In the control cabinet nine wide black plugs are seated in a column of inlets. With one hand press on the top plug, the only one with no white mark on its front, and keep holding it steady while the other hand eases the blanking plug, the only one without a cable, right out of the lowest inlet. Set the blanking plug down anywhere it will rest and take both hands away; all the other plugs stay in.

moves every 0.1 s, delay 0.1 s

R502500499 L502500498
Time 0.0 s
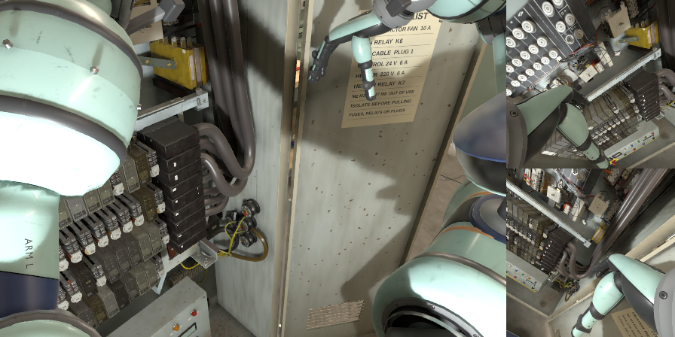C536 R538567409499600501426499568096t515488623i521606624m504606625r487607622e624543435 L449563360499600499574500432096t515512623i521394624m504394625r487393622e469562273

R499498496498500501500 L507504498499502501500
R496496493495500503500 L516512498496506503500
R492494489492501504500 L526523499494511506500
R488494487489501506500 L533533501492515509500
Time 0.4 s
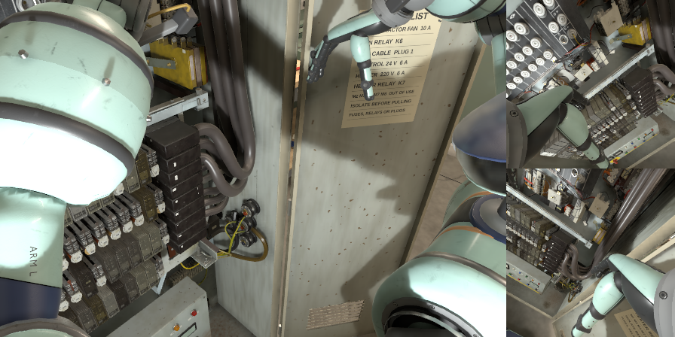C536 R535566406495600492427502568096t515488623i521606624m504606625r487607622e623543436 L456570359492599493566500425096t515512623i521394624m504394625r487393622e469564272

R484496486486500507500 L536542506490519511500
R481498486484499508500 L535550511489522513500e492510511
R480502488482498508500 L531555518490523514500e491511516
R481505489482498508500 L525558523491523515500e490512522
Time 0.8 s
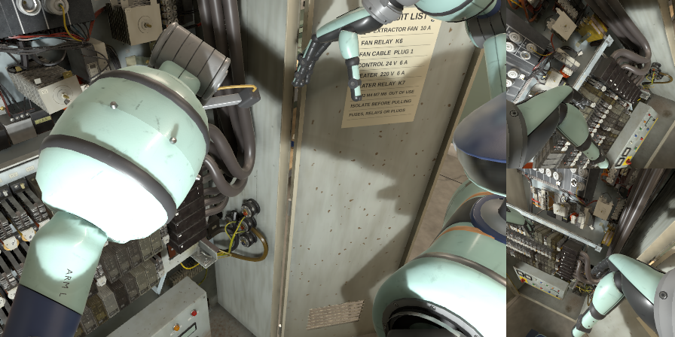C536 R527566400485594469425510566096t515488623i521606624m504606625r487607622e620546439 L468592365469594485539498408096t515512623i521394624m504394625r487393622e467567273

R483509491483498507500 L522559525492523514500e489515527
R485511492483498507500 L520558525493524514500e489517530
R487513493483498508500 L518558525494524514500e489519532
R488514495483498509500 L518559525494523514500e489521535
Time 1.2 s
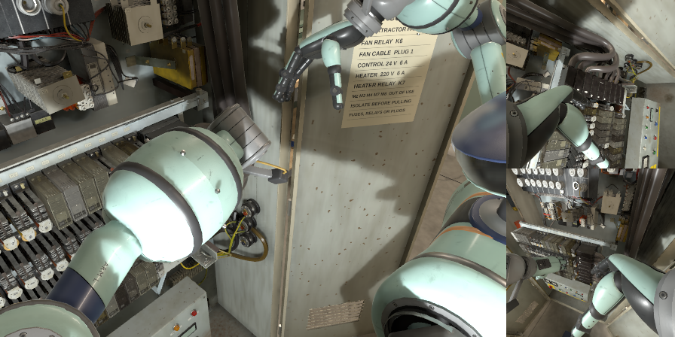C536 R520570396478583449422517561096t515488623i521606624m504606625r487607622e619554445 L474614375448585488511493401096t515512623i521394624m504394625r487393622e463573283

R488515498483498509500 L517559525495523515500e490524537
R488517501483498509500 L514560526496522516500e491528538
R486518504483498509500 L508559526498521518500e493533537
R485520505483497509500 L504558525502520521500e494538533
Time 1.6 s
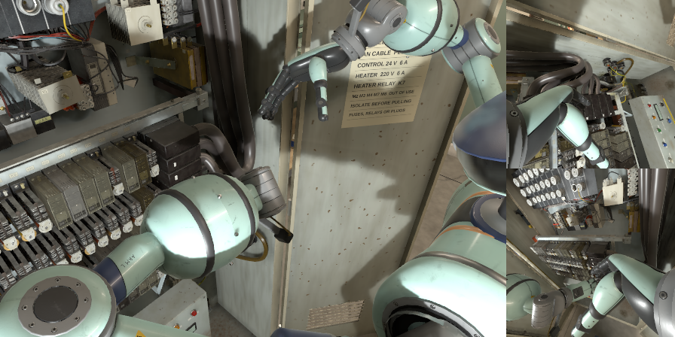C536 R513577396470562427417521552096t515488623i521606624m504606625r487607622e620566452 L478641389426567506478485404096t515512623i521394624m504394625r487393622e459583297

R485520507483497509500 L500554523505518523500
R484520508484498509500 L496549521508516524500
R483521509484498509500 L493546519510514526500
R483521509484497510500e490526507 L492543517511513526500e502545518
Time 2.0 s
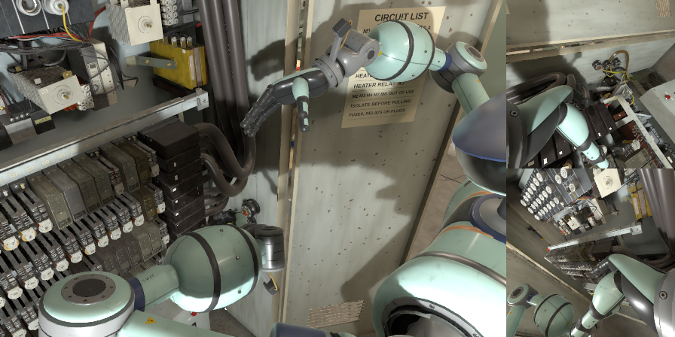C536 R507585399467542415413522544096t515488623i521606624m504606625r487607622e620581458 L476659398413540528464485408096t515512623i521394624m504394625r487393622e458601307

R484519509485498509500e487539509 L492538514510511525500e504540516
R486515509487499508500e483545509 L493531511508509522500e504540507
R489514507489499506500 L496524508506507518500e504537501
R492509504492499505500 L498518505504506513500e504528499
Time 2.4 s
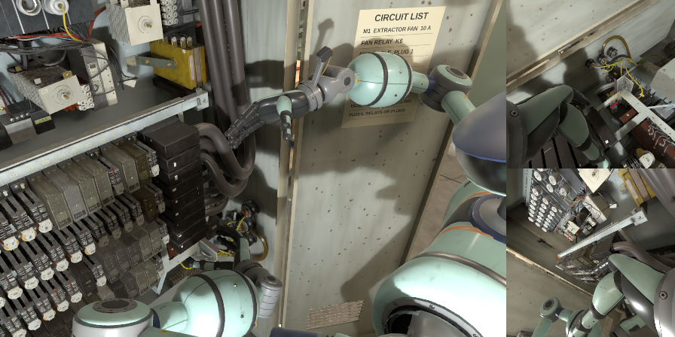C536 R500592403466521408409520538096t515488623i521606624m504606625r487607622e618594461 L473672404410508543456482412096t515512623i521394624m504394625r487393622e460618311

R496505501495499503500 L499510502502504508500e503517499
L500503500501502504500
hold
hold
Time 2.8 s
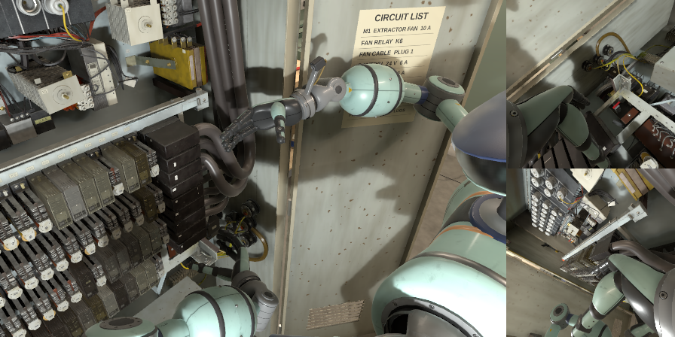C536 R499593404467516407409519536096t515488623i521606624m504606625r487607622e617598461 L473674405411500546455481413096t515512623i521394624m504394625r487393622e460622310

hold
hold
hold
R502498496 L501498498
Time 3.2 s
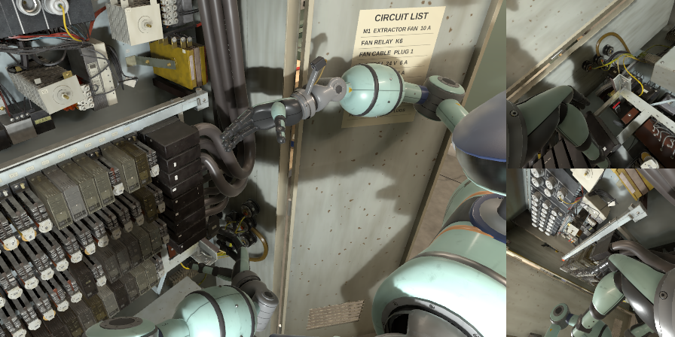C536 R499593404467516407409519536096t515488623i521606624m504606625r487607622e617598461 L473674405411500546455481413096t515512623i521394624m504394625r487393622e460622310

hold
hold
hold
hold
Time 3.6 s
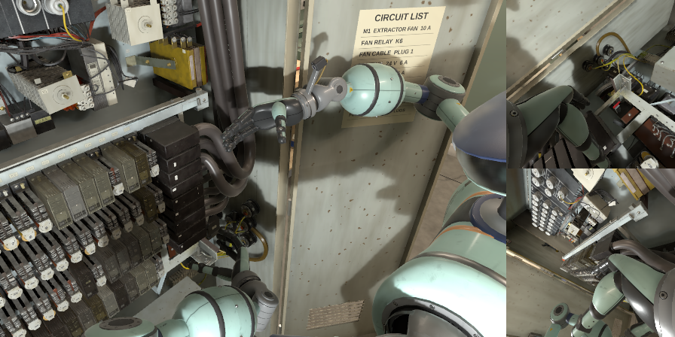C536 R499593403467516407409519536096t515488623i521606624m504606625r487607622e617597461 L473674404411500546455481413096t515512623i521394624m504394625r487393622e460622309

Lt500501500i500498500
Lt500507497i500492496m500495498r500498499
Lt498514492i500483490m500489493r500491495
Lt500520488i500479485m500481487r500487492
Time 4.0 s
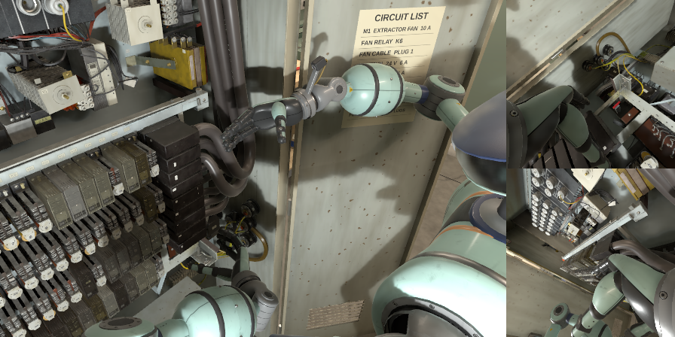C536 R499593403467516407409519536096t515488623i521606624m504606625r487607622e617597461 L473674404411500546455481413096t515518620i521389622m504389623r487390620e460622309

Lt500517487i500482487m500481486r500480486
Lt500511490i500490490
Lt500504495m500494495
Lt500502498m500498498r500496496
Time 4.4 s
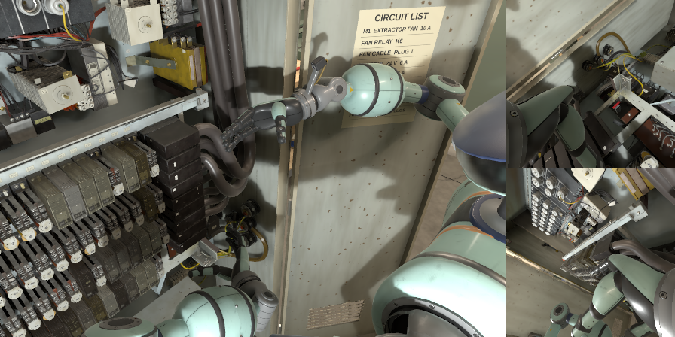C536 R499593403467516407409519536096t515488623i521606624m504606625r487607622e617597461 L473674404411500546455481413096t515536607i521371608m504370609r487371607e460622309

Li500499499
Rt505503501i500503499 Li500500499
Rt534524502i501513494m500508499r500503499
Rt557554489i503522488m500522494r499512496
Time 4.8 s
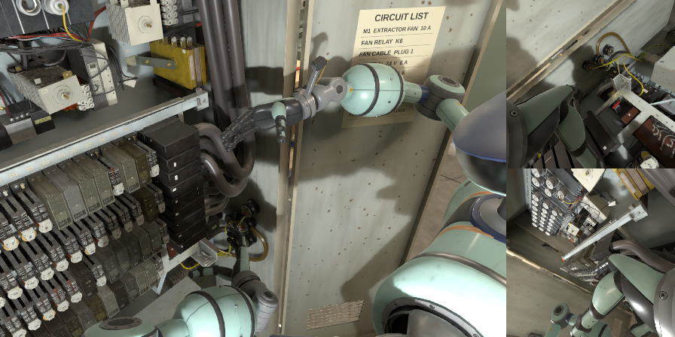C536 R499593403467516407409519536096t525493625i521610623m504608625r487607621e617597461 L473674404411500546455481413096t515537607i521370607m504370608r487369605e460622309

Rt553580469i505532477m500535486r497525488
Rt515588454i504525479m500532484r496528484
Rt485566461i503515486m500521486r497519486
Rm501512489r498510491
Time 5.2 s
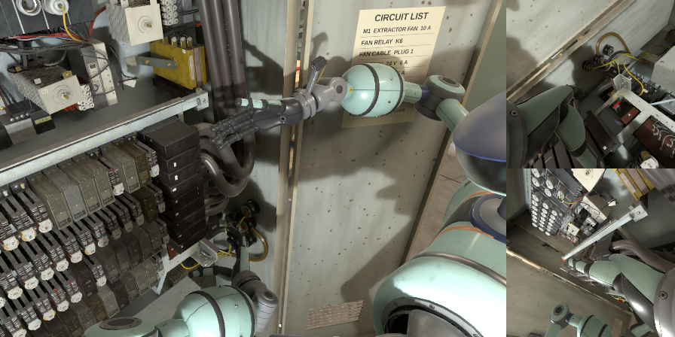C536 R499593403467516407409519536038t572590582i526639602m504646609r484637606e617597461 L473674404411500546455481413096t515537607i521370607m504370608r487369605e460622309

Rt485513493i501503496m501507493r499507493
Rt493504498i500503496r499506494
R499500497
R494501497t498501500
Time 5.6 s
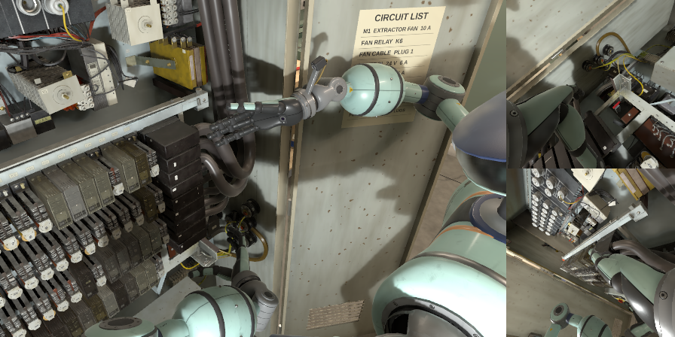C536 R499593403467516407409519536029t555603575i526640601m505654602r483644598e617597461 L473674404411500546455481413096t515537607i521370607m504370608r487369605e460622309

R489501496r500501499
R486502495
R486502495500501500500
R488502496t500500499
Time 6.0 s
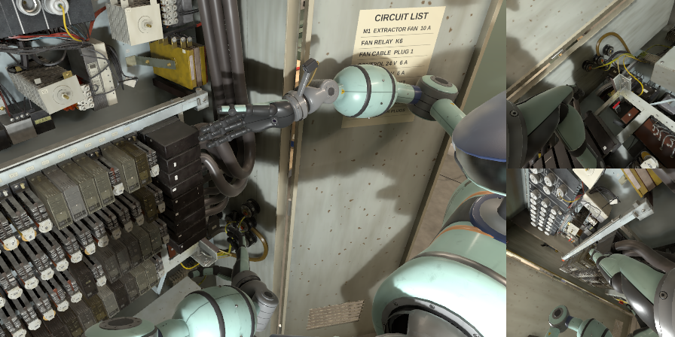C536 R493594402467516407409519536028t555604575i526641601m505654602r482645597e611597460 L473674404411500546455481413096t515537607i521370607m504370608r487369605e460622309

R490501496t501500499
R493501496t500500499
R494500497
R495500498
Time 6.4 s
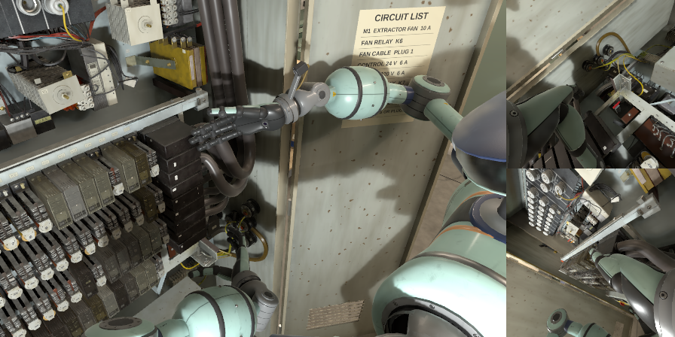C536 R489595401467516407409519536028t555604574i526641601m505654602r483645597e607597460 L473674404411500546455481413096t515537607i521370607m504370608r487369605e460622309

R497500497
Rm500501499
hold
Rm499502498
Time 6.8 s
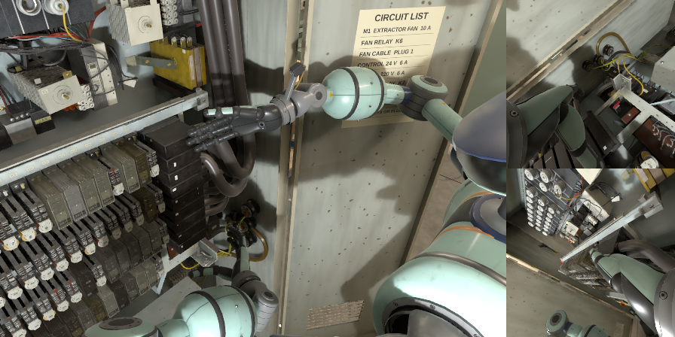C536 R488595401466516407409519536028t555604574i526641601m505652604r483645597e606597460 L473674404411500546455481413096t515537607i521370607m504370608r487369605e460622309

hold
R500499498m500502497
R498499498m500502497
R498500497
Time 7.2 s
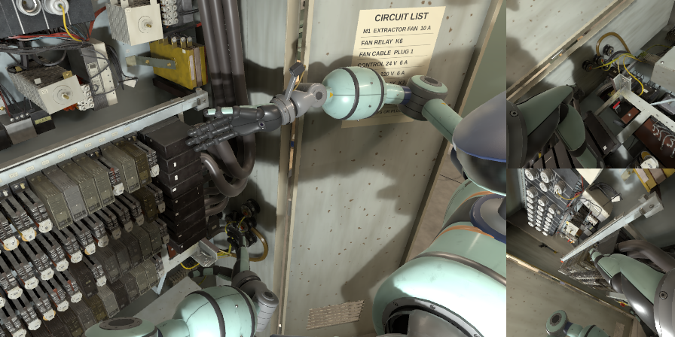C536 R488595401466516407409519536027t555604574i526641601m504652604r483645597e606597460 L473674404411500546455481413096t515537607i521370607m504370608r487369605e460622309

Rm500503496
hold
R500499499
Rm500503497
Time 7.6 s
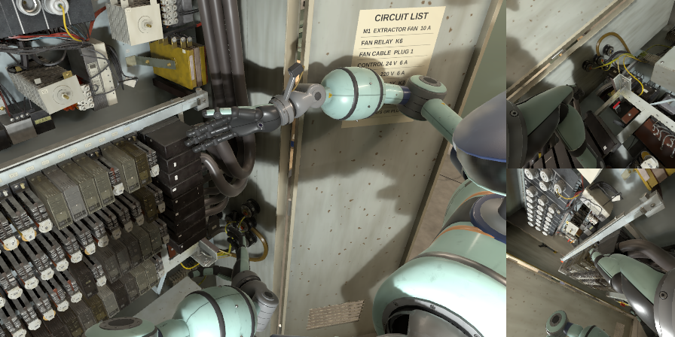C536 R488595401466516407409519536027t555604574i526641601m504652603r483645597e606597460 L473674404411500546455481413096t515537607i521370607m504370608r487369605e460622309

R499499500 L498499502t500497503i500503503m500504503r500504503
R498498501 L493499506500499500500t500495504i500505504m500505504r500505505
R497497502m501504495 L487499512i500504504m500505504r500505504
R496497502m502506494 L482500517t500496503i500504504m500505504r500505504
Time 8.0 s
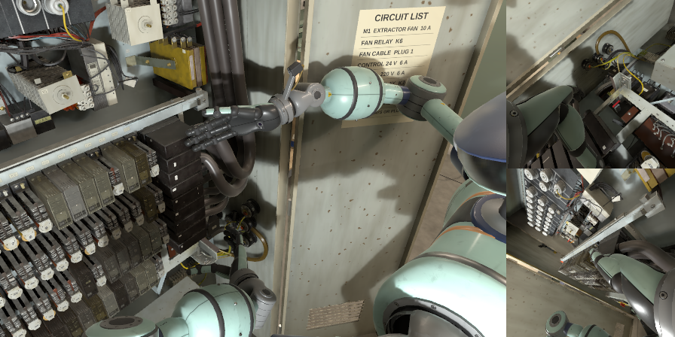C536 R487594401466516407409520536026t555604574i526641600m502649606r483645597e605597460 L469674408411500545456481413096t515532610i521375611m504375612r487374609e460621310

L480500519i500504504m500505504r500505503e502496511
Rm504509490 L480500518500499500500t500497502i500504503m500503503e503497513
R498498500m504507492 L483500515t500497502i500503502e503498512
Rm504508490 L486499512t500499501
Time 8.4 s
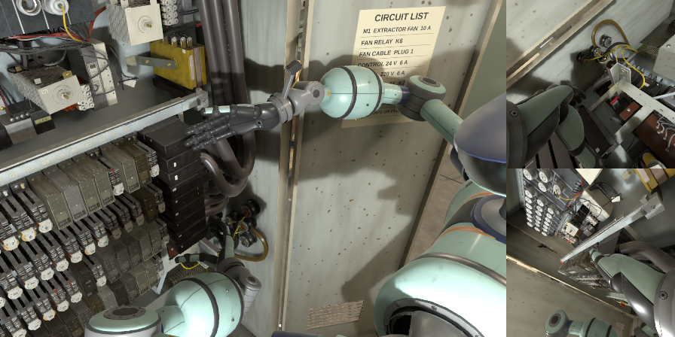C536 R487594402467516407409520536026t555604574i526641600m502649607r483645597e605597459 L461674415410500544456481412096t515528613i521379614m504378616r487378612e461620313

Rm505508490 L490499509t500497502i500504502m500502501
L493499506t500502499i501500500m500501500
Rm506510487 L495500504t501500500i500501500
Rm506511486 L497500502t501500500i500498499m500499499
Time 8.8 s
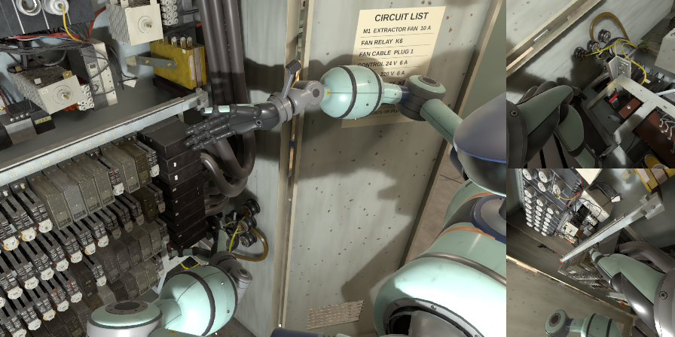C536 R487594401467516407409520536026t555604574i526641600m502649606r483645597e605597459 L458674418410500545456481412096t515528613i521380615m504380616r487378612e461619314

Rm506511486 L498500501t500499501m500499500
Rm507511487
Rm507511487 Lt499497502i500503502m500503503r500502502
Rm507511486 Lt500493504i500506505m500507505r500505505
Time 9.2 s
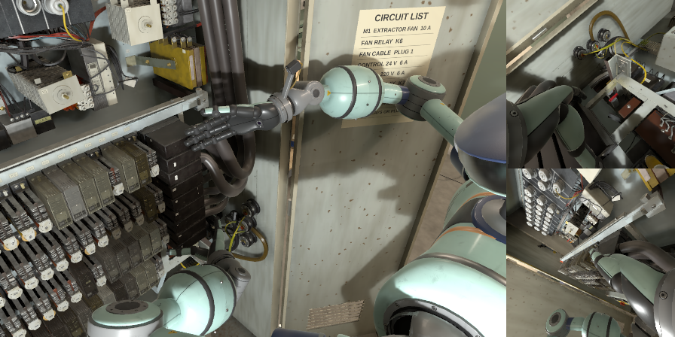C536 R487594401467516407409521536027t555604574i526641600m503650605r483645597e604597459 L458674418410500545456481412096t515527615i521380615m504379617r487379612e461619314

Rm507512484 Lt500490505i500509506m500510506r500509506
Rm507511484 Lt500490506i500511507m500511506r500511507
Rm507512483 Lt500500501i500511506m500511505r500511506
Lt501505496i500511504m500511503r500511504
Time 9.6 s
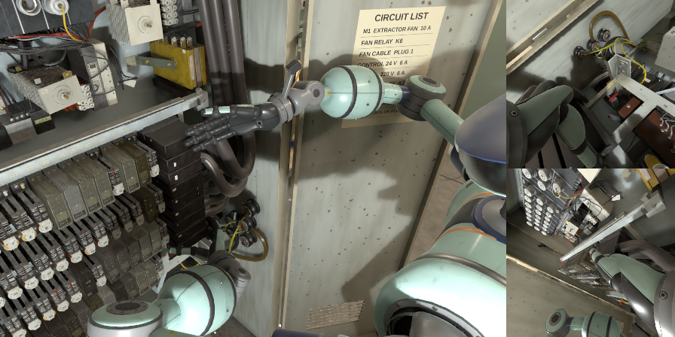C536 R487594401467516407409521536027t555604574i526641600m503651604r483645597e604597459 L458673418410500544456481412096t514521619i521391623m504392624r488390620e461619314

Rm508513482 Li500511502m500511501r500511501
Rm508513481 L499501501i500509501m500498500r500511500
Lt500502499i500509500m500495500r500498500
hold
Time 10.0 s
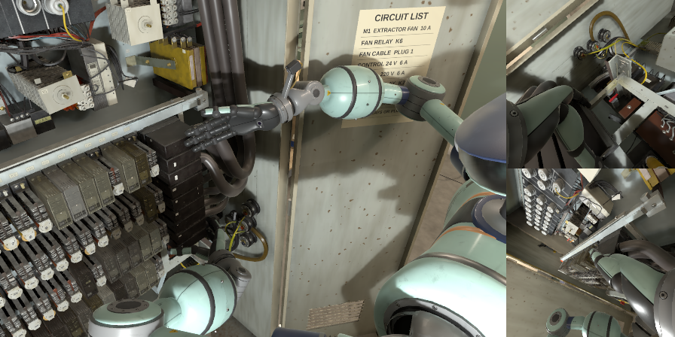C536 R487594401467516407409521535028t555604574i526641600m504652604r483645597e604597459 L458674418410500545456481412096t515527615i521406625m504394625r487398621e461619315

Li500505500
Rm508513481 Lt500501499i500501500m500501500r500501500
Lt500487506i499510501m500506501r500503501
Rm508513480 Lt500487506
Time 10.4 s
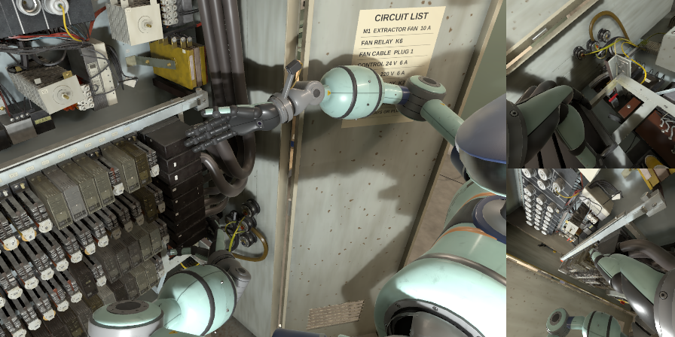C536 R487594401467516407409521535028t555604574i526641600m504652604r483645597e604597459 L458674418410500545456481412096t515527615i521409625m504395625r487396622e461619315

Rm508513479 Lt500491504i500506500m500503500
Rm508514479 Lt500499500i500498500m501500500
Rm508513480 Lm500501500
Rm508514480 Lr501502500
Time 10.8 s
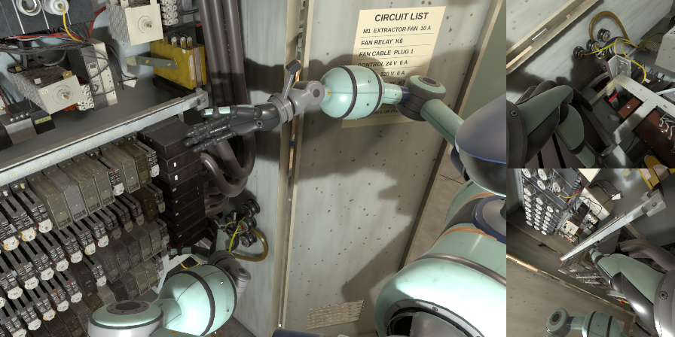C536 R487594400467516407409521535028t555604574i526641600m504652603r483645597e604597459 L458674418410500544457481412096t515526615i522412626m504395625r487396622e461619315

Lt500496502r501501500
Li499500500m500500501
Lt500497502
Lt500499501i499500500m500501500r500501500
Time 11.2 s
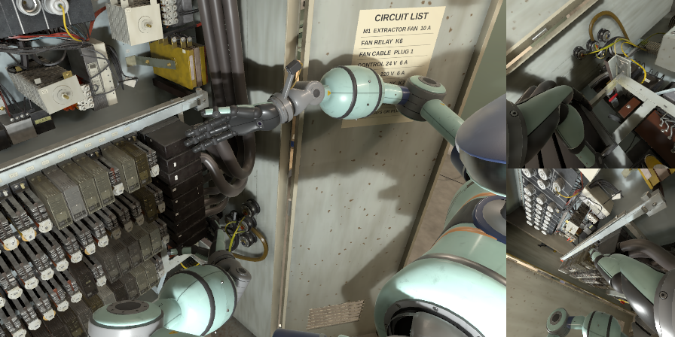C536 R487594400468516407409521535028t555604574i526641600m504653603r483645597e604597459 L458674418410500544457481412096t515526615i521411626m504394626r487396621e461619315

Rm509513480 Lt500501499i500499500m500501499r499500500
Lt500501499m500500499r500499500
Lt500501499i500498500m500499500
Lt500500499i500498500m500498500r500498500
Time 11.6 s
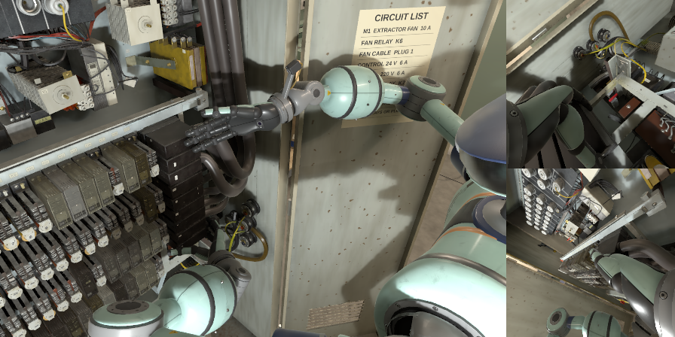C536 R487594400468516407409522535028t555604574i526641600m504652603r483645597e604597459 L458674418410500544456481412096t515530612i522410626m504394625r487394621e461619315

Lt500502497i500496500m500497499r500497499
Li500495500
Rm508514479
Lm500499500
L499501500i500501500
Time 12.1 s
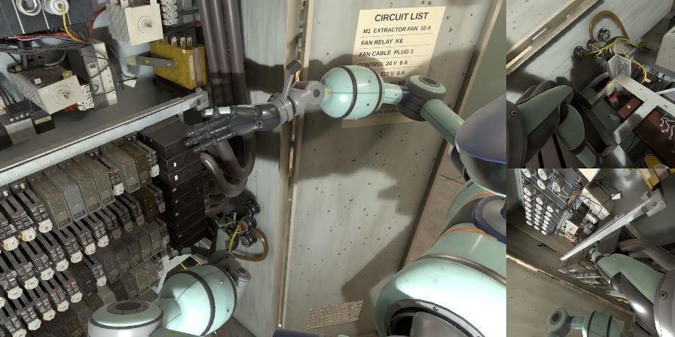C536 R487594400468516407409522535028t555604574i526641600m504653603r483645597e604597459 L458673418410500544456481412096t515532609i522406626m504391624r487392620e461619315

Rm509514478 L497501500
Rm509514477 L496501499
L495501499t501498502
L496501499
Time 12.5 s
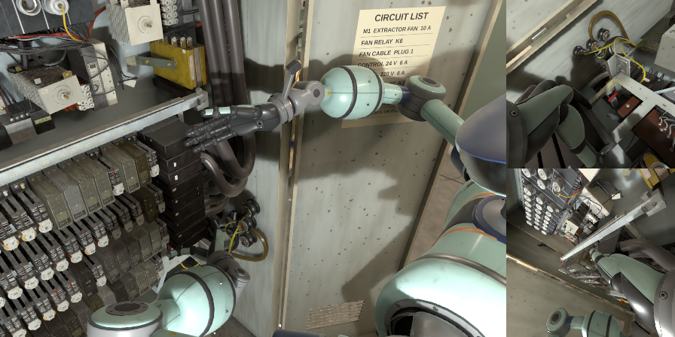C536 R487594400468516407409522535028t555604574i526641600m505653603r483645597e604597459 L457674418410500545456481412096t515531609i522407626m504391624r487391620e461619314

Lt500498501r500501501
Lt500498501
Rm508514476 Lt500505496i499498499r501500500
Li499502499
Lt500505497
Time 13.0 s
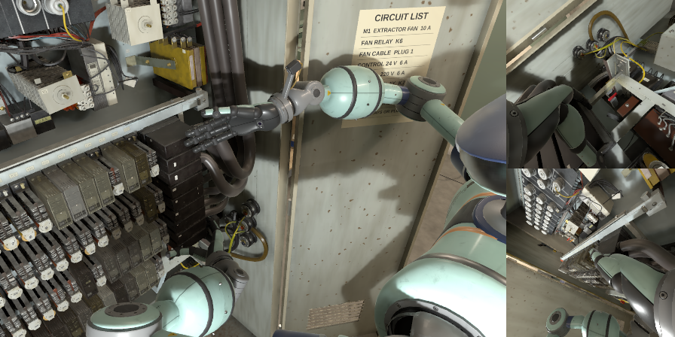C536 R487594400468516407409522535028t555604574i526641600m504653603r483645597e604597459 L457674418411500545456481412096t515533608i521406626m504390624r487389620e461619314

Rm508514476 Li500505500
Ri501503497m508515475 Lt500496504m500504501r500502500
Lt500484510i499514500m500509501r500504501
L498500499t501471515i499522499m500515502r500506502
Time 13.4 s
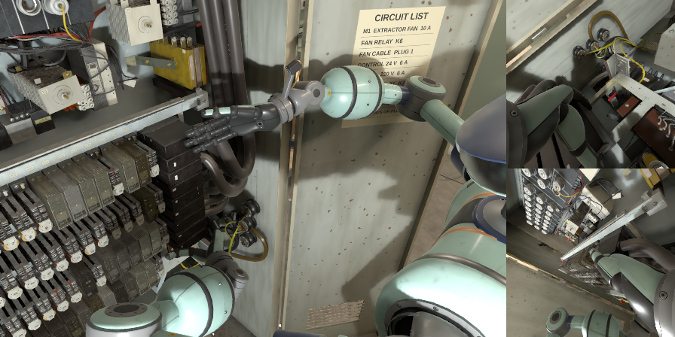C536 R487594400468516407409522535029t555604574i527643598m504653602r483645597e604597459 L457674418411500545456481412096t515534609i521410625m504391624r487390620e461619313

Ri500501498m508514476 L498500499501499500500t501467513i499523499m501515502
Ri500500499m508515476 Lt502471509i499526495m501522501r501504501
Ri500499500m508516475 Lt502466505i499522494m501524500r501511502
R496498505m508516474 Lt503460502i498522493m501528499r501512503
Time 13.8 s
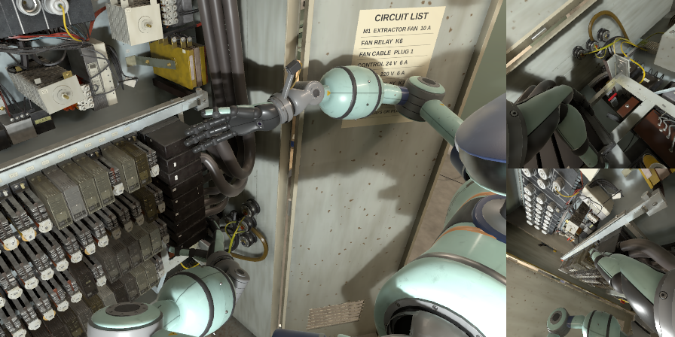C536 R487594400468516407409522535030t555604574i527644596m504653601r483645597e604597459 L457674418410500544457481412085t514513622i522428625m504396624r487393621e461620314

Rm508514477 Lt504458502i498518495m501528500r501512503
Lm501528500r501513503
Lt503463501m501530500r502513503
Lt502465501m501527501
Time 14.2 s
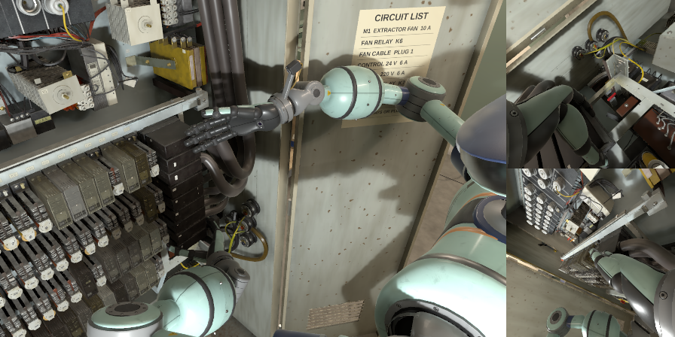C536 R487594400468516407409521535029t555604574i527643597m505653602r483645597e604597459 L457674417410500544457479412080t515509623i523431625m503396623r486394621e461619314

Rm508514478 L498500500t502469502i498515496m501526501
L501500497t502471502i498513496m501525501
L504500494t502473502r503512503
Rm508515476 L509500490t502474502e500502499
L514500485t502475502i497513497
Rm507517472 L519500481502501499500t500473502i497515496m501525501r502508502
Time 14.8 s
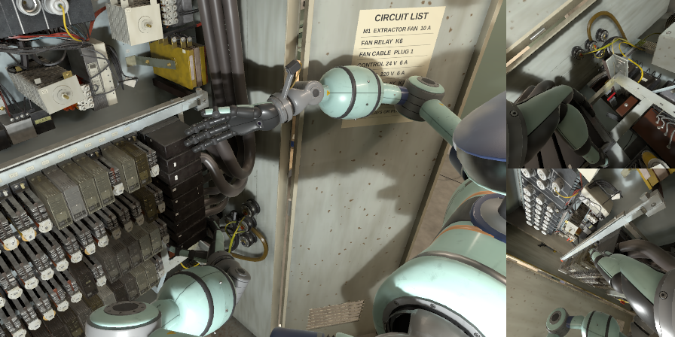C536 R487595402468515407409522535027t555604574i527643597m506649606r483645597e604597460 L458674417409500542459479411078t517506623i523430625m503394623r485393621e461619314

Rm506518472 L522500477t499476501i498514496m501525501r502508502
Rm505518472 L517497480t497476502i498512497m502522502r503507502
Rm506516472 L511500489t496478502i498510497m502521502
Rm508514473 L512501493t496480502e501502502
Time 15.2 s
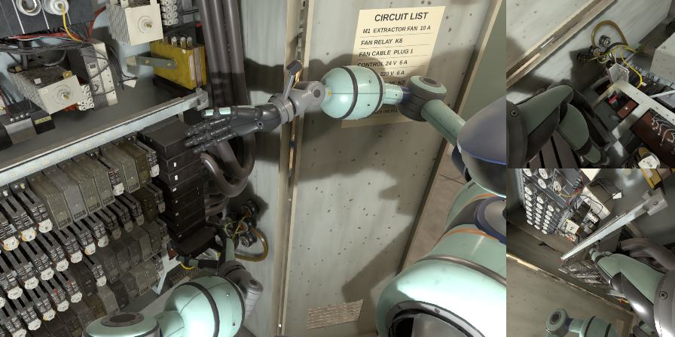C536 R488594399468516407409521535030t555604574i527643597m503655600r483645597e604597459 L465673408410500544457481412079t519507623i522431625m502396623r484394621e460621310

L513501491r504507502
Rm507516473 L514500487t496478502
L514500485t496476502
Rm507516472 L512500488i499511497
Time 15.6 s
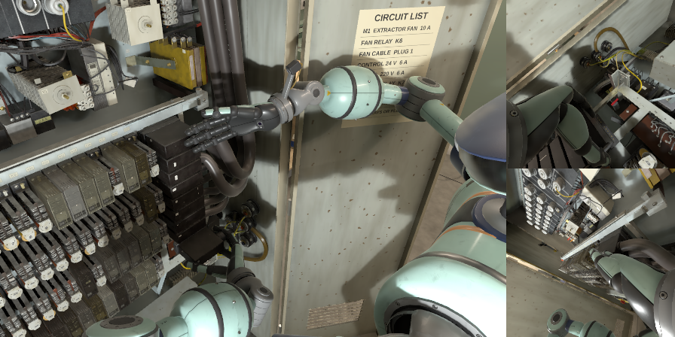C536 R487594400468516407409521535029t555604574i527643597m504653602r483645597e604597459 L471674404410500544457481412080t518508623i522431625m503396623r485393621e460622309

Rm507515474 L509501492
Rm507515475 L504501496
Rm507515475
Rm507515475
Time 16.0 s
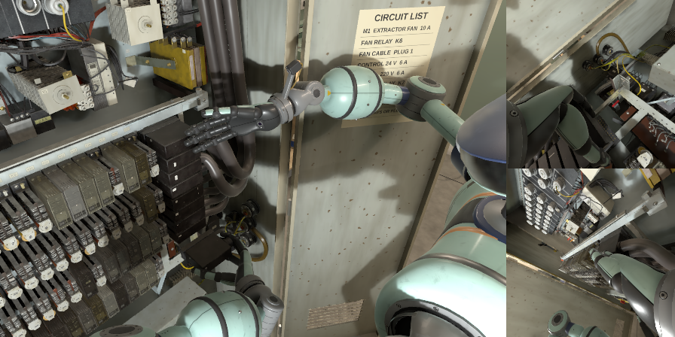C536 R487594400468516407409521535029t555604574i527643597m504653602r483645597e604597459 L475674401410500544457481412079t517508623i523431625m503396623r485393621e460623308

hold
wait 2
L499501502
L499502502
L499502502
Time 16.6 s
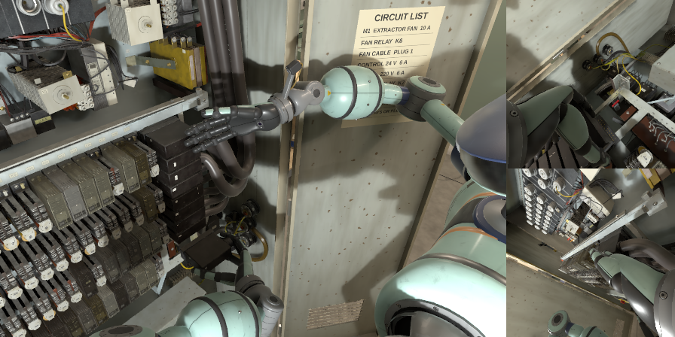C536 R487594400468516407409521535029t555604574i527643597m504653602r483645597e604597459 L474674401410500544457481412079t517508623i523431625m503396623r485393621e460624308

hold
hold
R496498506 L499503500e501499505
R501497508 L498511499
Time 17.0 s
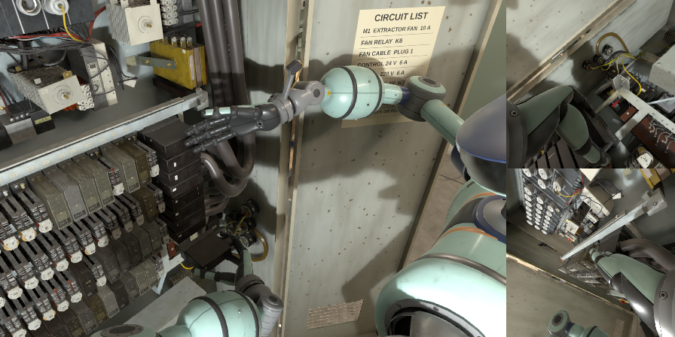C536 R487594400468516407409521535029t555604574i527643597m504653602r483645597e604597459 L474674401410500544457481412079t517508623i523431625m503396623r485393621e460624309

R507495510 L497521497501500499500t496477502i498509497e504518496
R516493513 L496533495502500499500e507531491
R523491514m505514476 L496541493503500499500e509532494
R529491515m504512479 L496549492503501499500e511530500
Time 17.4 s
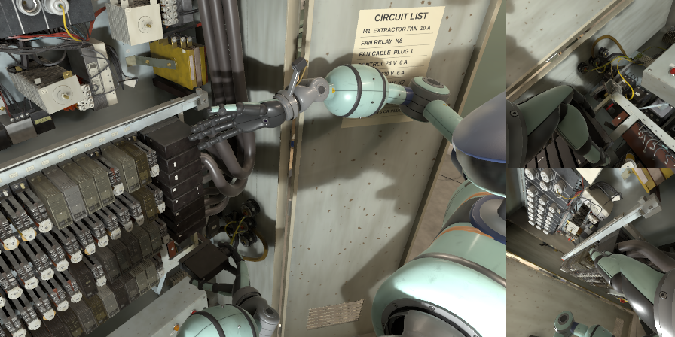C536 R493592403468516406408521534032t555604574i527643597m509659595r483645597e610598461 L472687399410500544457484411079t517508623i522431625m503396623r485393621e463634305

R531491515m503509483 L496552492503501498500t496475502i498510497
R532491513m498500500 L495554492503500498500e517537497
R532492509m494491517 L494554492503500498500
R533491507m494487521e522504499 L490553494503500498500
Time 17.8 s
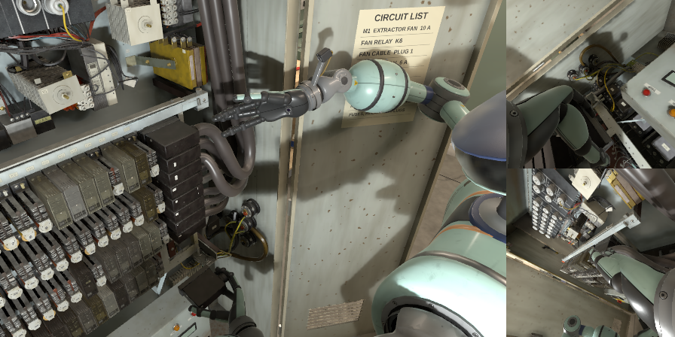C536 R505589409466516407409519537035t555604574i527643597m509664586r483645597e624599461 L470710397410500544456490411079t517508623i522431625m503396623r485393621e469648304

R532491507m496490515 L485547501503501499500
R529492508 L479532512
R524494508 L473515521501500499500
R518495505 L473504523
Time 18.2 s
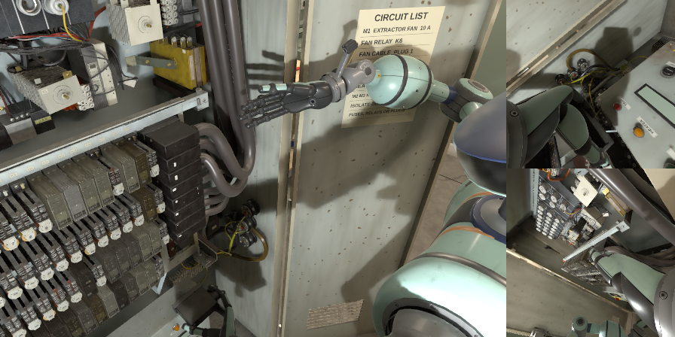C536 R517586413466516407409519537030t555604574i527643597m505654601r483645597e636600460 L461725401411500545455493411079t517508623i522431625m503396623r485393620e476656309

R513496502m500499501 L478500519
R508497499 L485498513e506499519
L490497508
L497497504
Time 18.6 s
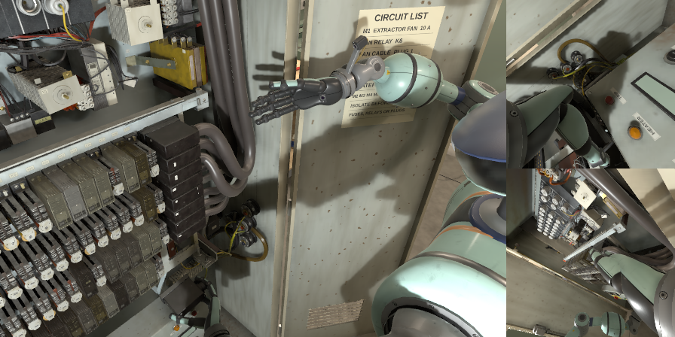C536 R520585414466516407409519537029t555604574i527643597m505653602r483645597e639600459 L453725408410500545456493411079t517508623i522431625m503396623r485393620e477655314

R500499499
L501499499t497474502
hold
hold
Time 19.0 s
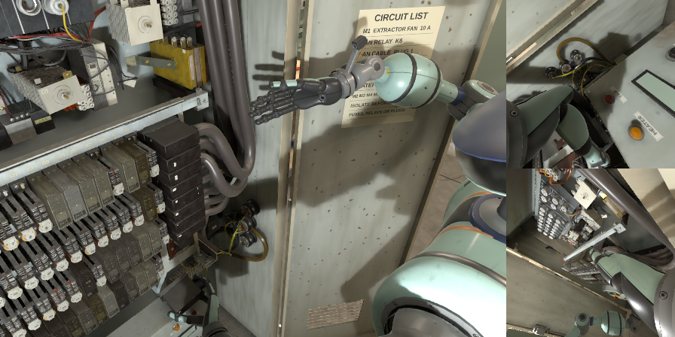C536 R520586414466516407409519537029t555604574i527643597m505653602r483645597e639600459 L453726408410500544456493411079t517508623i522431625m503396623r485393620e477655314

L502498499
hold
R502499499 L502498499
L503497498
R502498499 L503496497
hold
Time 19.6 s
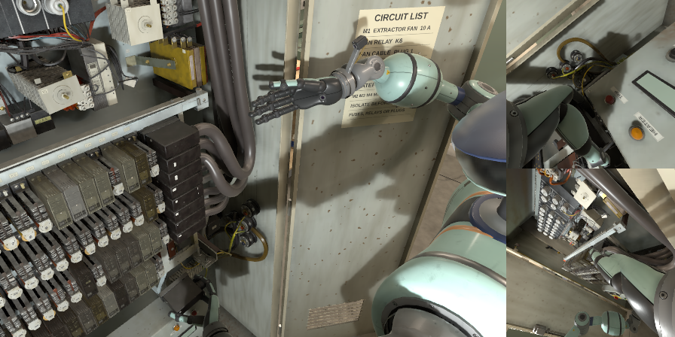C536 R520585414466516407409519537029t555604574i527643597m505653602r483645597e639600459 L453725408410500544456493411079t517508623i522431625m503396623r485393620e476655314

hold
hold
L502499499
L502501499
L502503499
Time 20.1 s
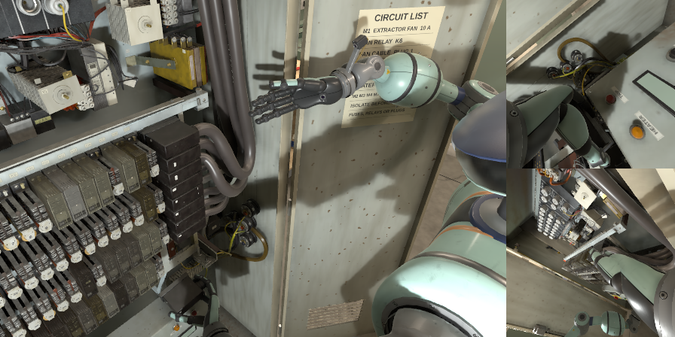C536 R520585414466516407409519537029t555604574i527643597m505653602r483645597e639600459 L453725408410500544456493411079t517508623i522431625m503396623r485393620e477655314

L501504499
L501504499
L501503499
R501500498 L501497499
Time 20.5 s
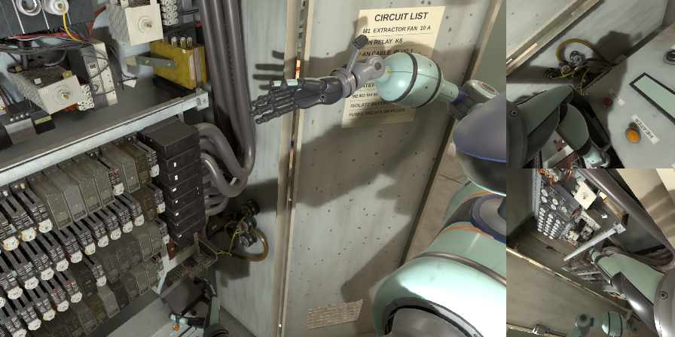C536 R521585414466516407409519537029t555604574i527643597m505653602r483645597e639600459 L453727408410500544456494411079t517508623i522431625m503396623r485393620e478657314

hold
hold
R501499499
hold
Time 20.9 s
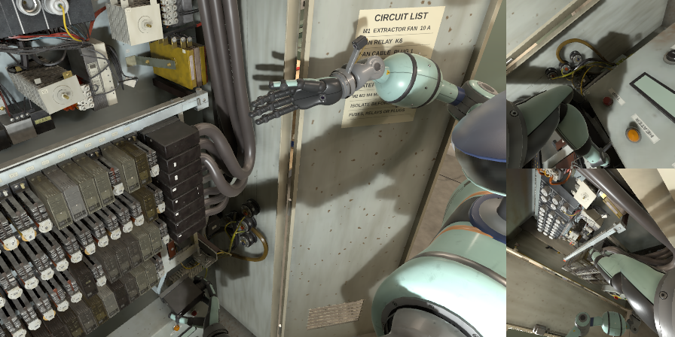C536 R520586414466516407409519537029t555604574i527643597m505653602r483645597e639600459 L453727408410501545456493411079t517508623i522431625m503396623r485393620e477656314

hold
Lt499483502i499507498m500514501r502505502
L502499499t500496501i500502500m500504501r501501500
Lt500501500i500499500m500500501r501500500
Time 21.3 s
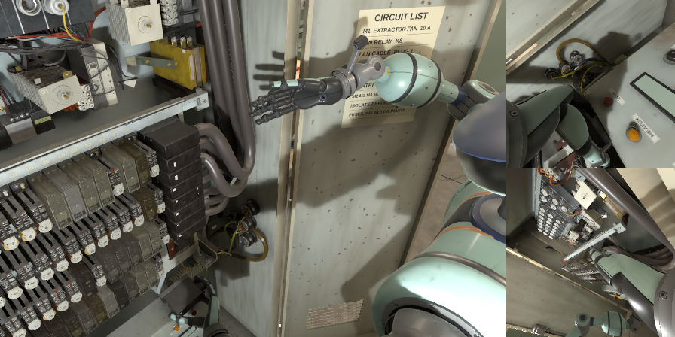C536 R520585414466516407409519537029t555604574i527643597m505653602r483645597e639600459 L453727408410500544456493411081t518508623i522431625m502395623r484392620e478656314

Lm501500501r501500500
Lt499500500i500499500r500500501
Lt499500500m501501500r500499501
Lt499503500i500496500m500499500r500497499
Lt498504499i499488500m501497499r502494497
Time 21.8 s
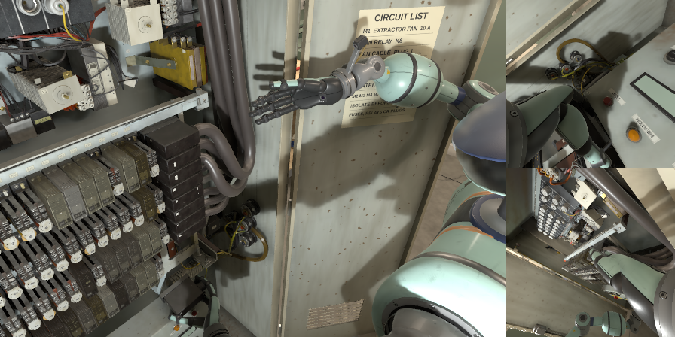C536 R520585414466516407409519537029t555604574i527643597m505653602r483645597e639600459 L453727408410501544456494411089t517514622i522428625m502391623r485389620e478656314

Lt498505499i499477500m502494498r503492494
Lt498505497i498468498m502491495r502492494
Lt499508495i498467495m501491494r501492494
Lt501508494i498467488m500491493r500491493
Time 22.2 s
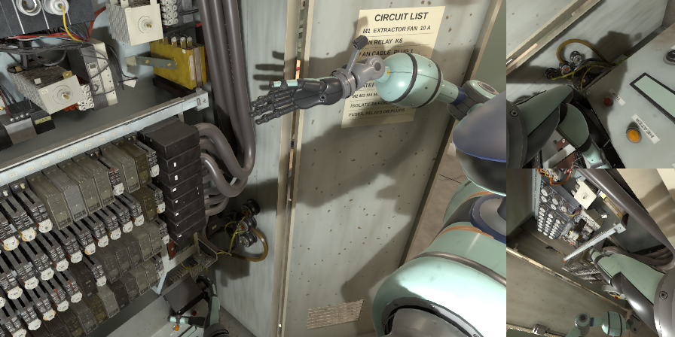C536 R520585414466516407409519537029t555604574i527643597m505653602r483645597e639600459 L453727408410501544456493411096t515520619i521396624m504382619r487380613e478656314

Lt502508495i499471484m500491493r501492493
L501498499t499509493i499475480m500490492r500492493
Lt499511491i500481482
Lt499508492i501485480
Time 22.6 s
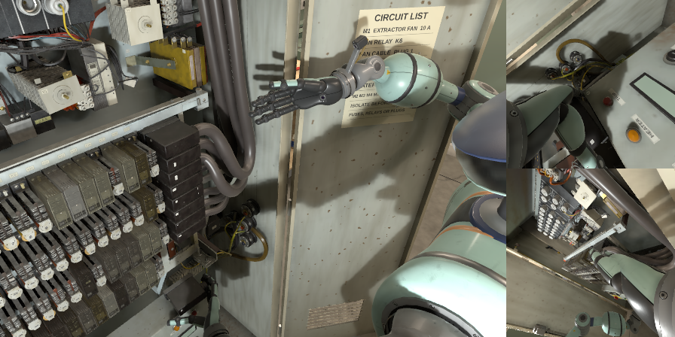C536 R520585414466516407409519537029t555604574i527643597m505653602r483645597e639600459 L453727408410500544456493411096t515532611i520364605m504371610r487370605e478656314

Lt500505495i501492486
Li501500492
Lt500501499i501508506
Li501511513
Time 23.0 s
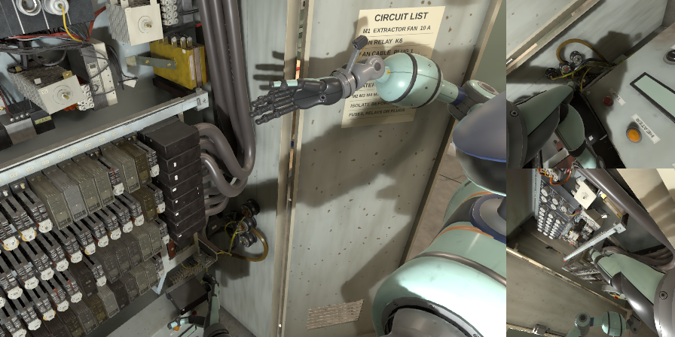C536 R520585414466516407409519537029t555604574i527643597m505653602r483645597e639600459 L453727408410500544456493411096t515536606i521362597m504370609r487369604e478656314

Li500510512
hold
Li500504504
Li500503503
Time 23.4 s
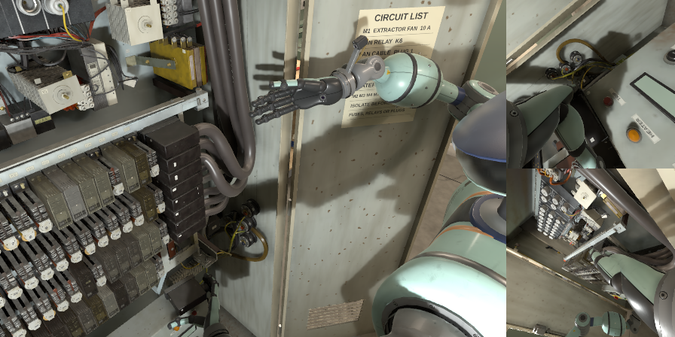C536 R520585414466516407409519537029t555604574i527643597m505653602r483645597e639600459 L453727408410500544456493411096t515536606i521369606m504370609r487369604e478656314

hold
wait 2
Li500499500
L502498499i500499499
L506497498
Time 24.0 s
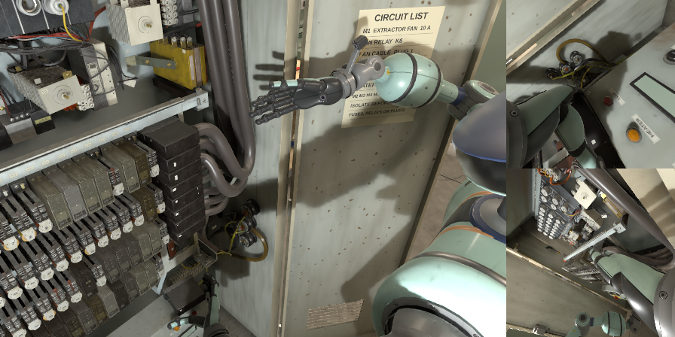C536 R520585414466516407409519537029t555604574i527643597m505653602r483645597e639600459 L453727408410500544456493411096t515536606i521371608m504370609r487369604e477656314

L510496497
L515496493
L520496487
L527496480
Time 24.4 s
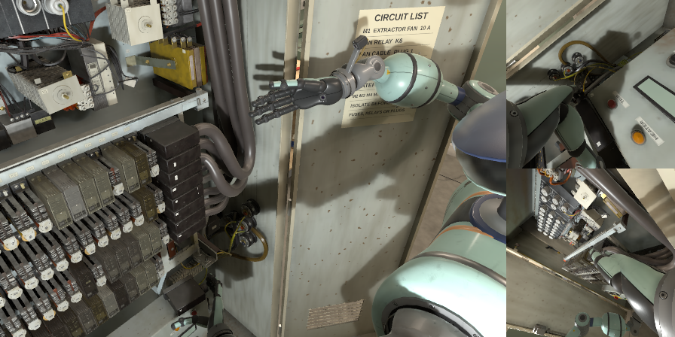C536 R520585414466516407409519537029t555604574i527643597m505653602r483645597e639600459 L459725405410501544456493411096t515536606i521370607m504370609r487369604e477656311

L533494474e498502490
L536491469e496500487
L536487468e496500485
L533487470e498500486
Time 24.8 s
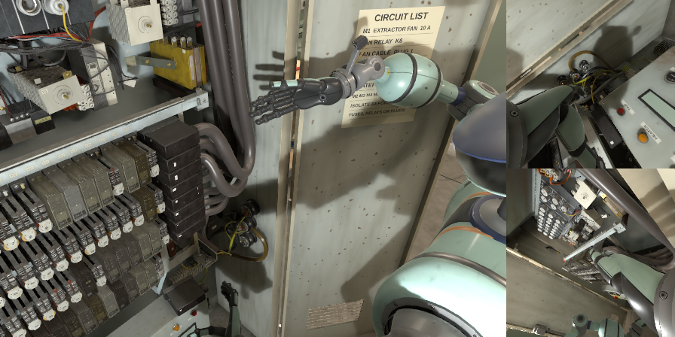C536 R520586414466516407409519537029t555604574i527643597m505653602r483645597e639601459 L471723395410501544456493411096t515536606i521370607m504370609r487369604e475657304

L528488474500500501500e499500489
L521490481
L516494487
L508496493
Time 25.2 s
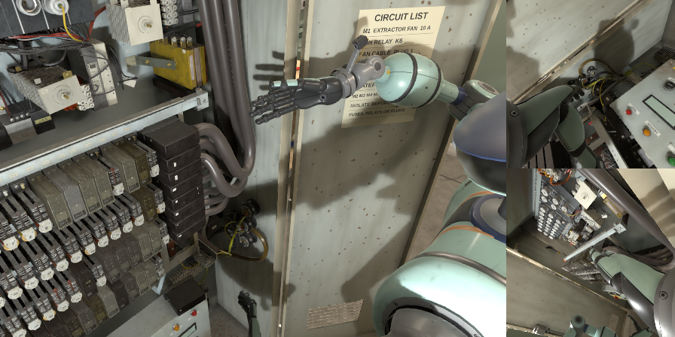C536 R520585414466516407409519537029t555604574i527643597m505653602r483645597e639600459 L482718386410501545456493411096t515536606i521370607m504370609r487369604e474657299

L503498497
hold
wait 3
L500500499
hold
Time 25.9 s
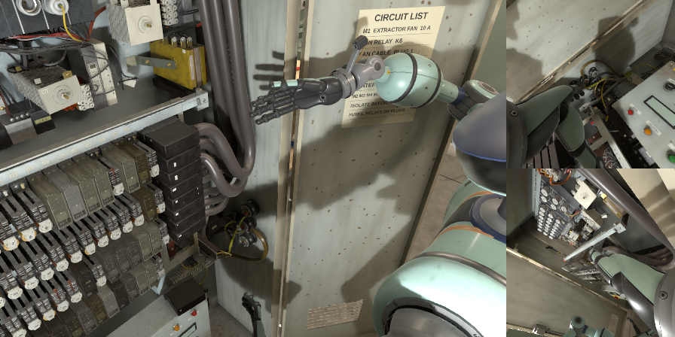C536 R520585414466516407409519537029t555604574i527643597m505653602r483645597e639600459 L483718385410500544456493411096t515536606i521370607m504370609r487369604e474657298

hold
hold
hold
hold
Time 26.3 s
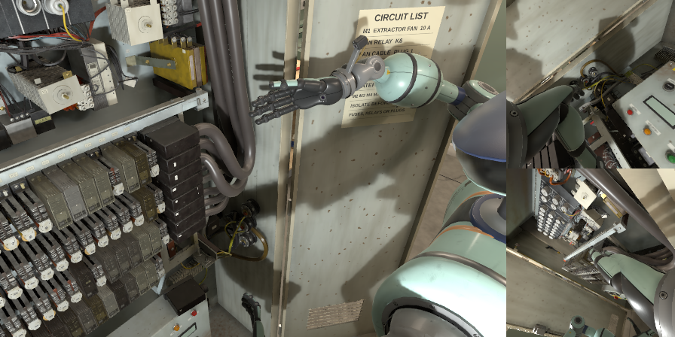C536 R520585414466516407409519537029t555604574i527643597m505653602r483645597e639600459 L483718385410500544456493411096t515536606i521370607m504370609r487369604e474657298

hold
hold
hold
hold
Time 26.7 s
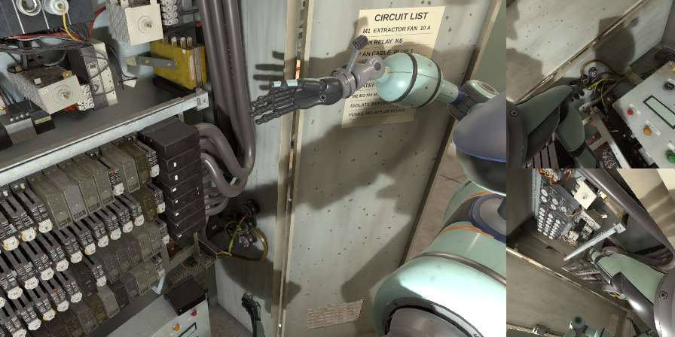C536 R520585414466516407409519537029t555604574i527643597m505653602r483645597e639600459 L483718385410500544456493411096t515536606i521370607m504370609r487369604e474657298

done
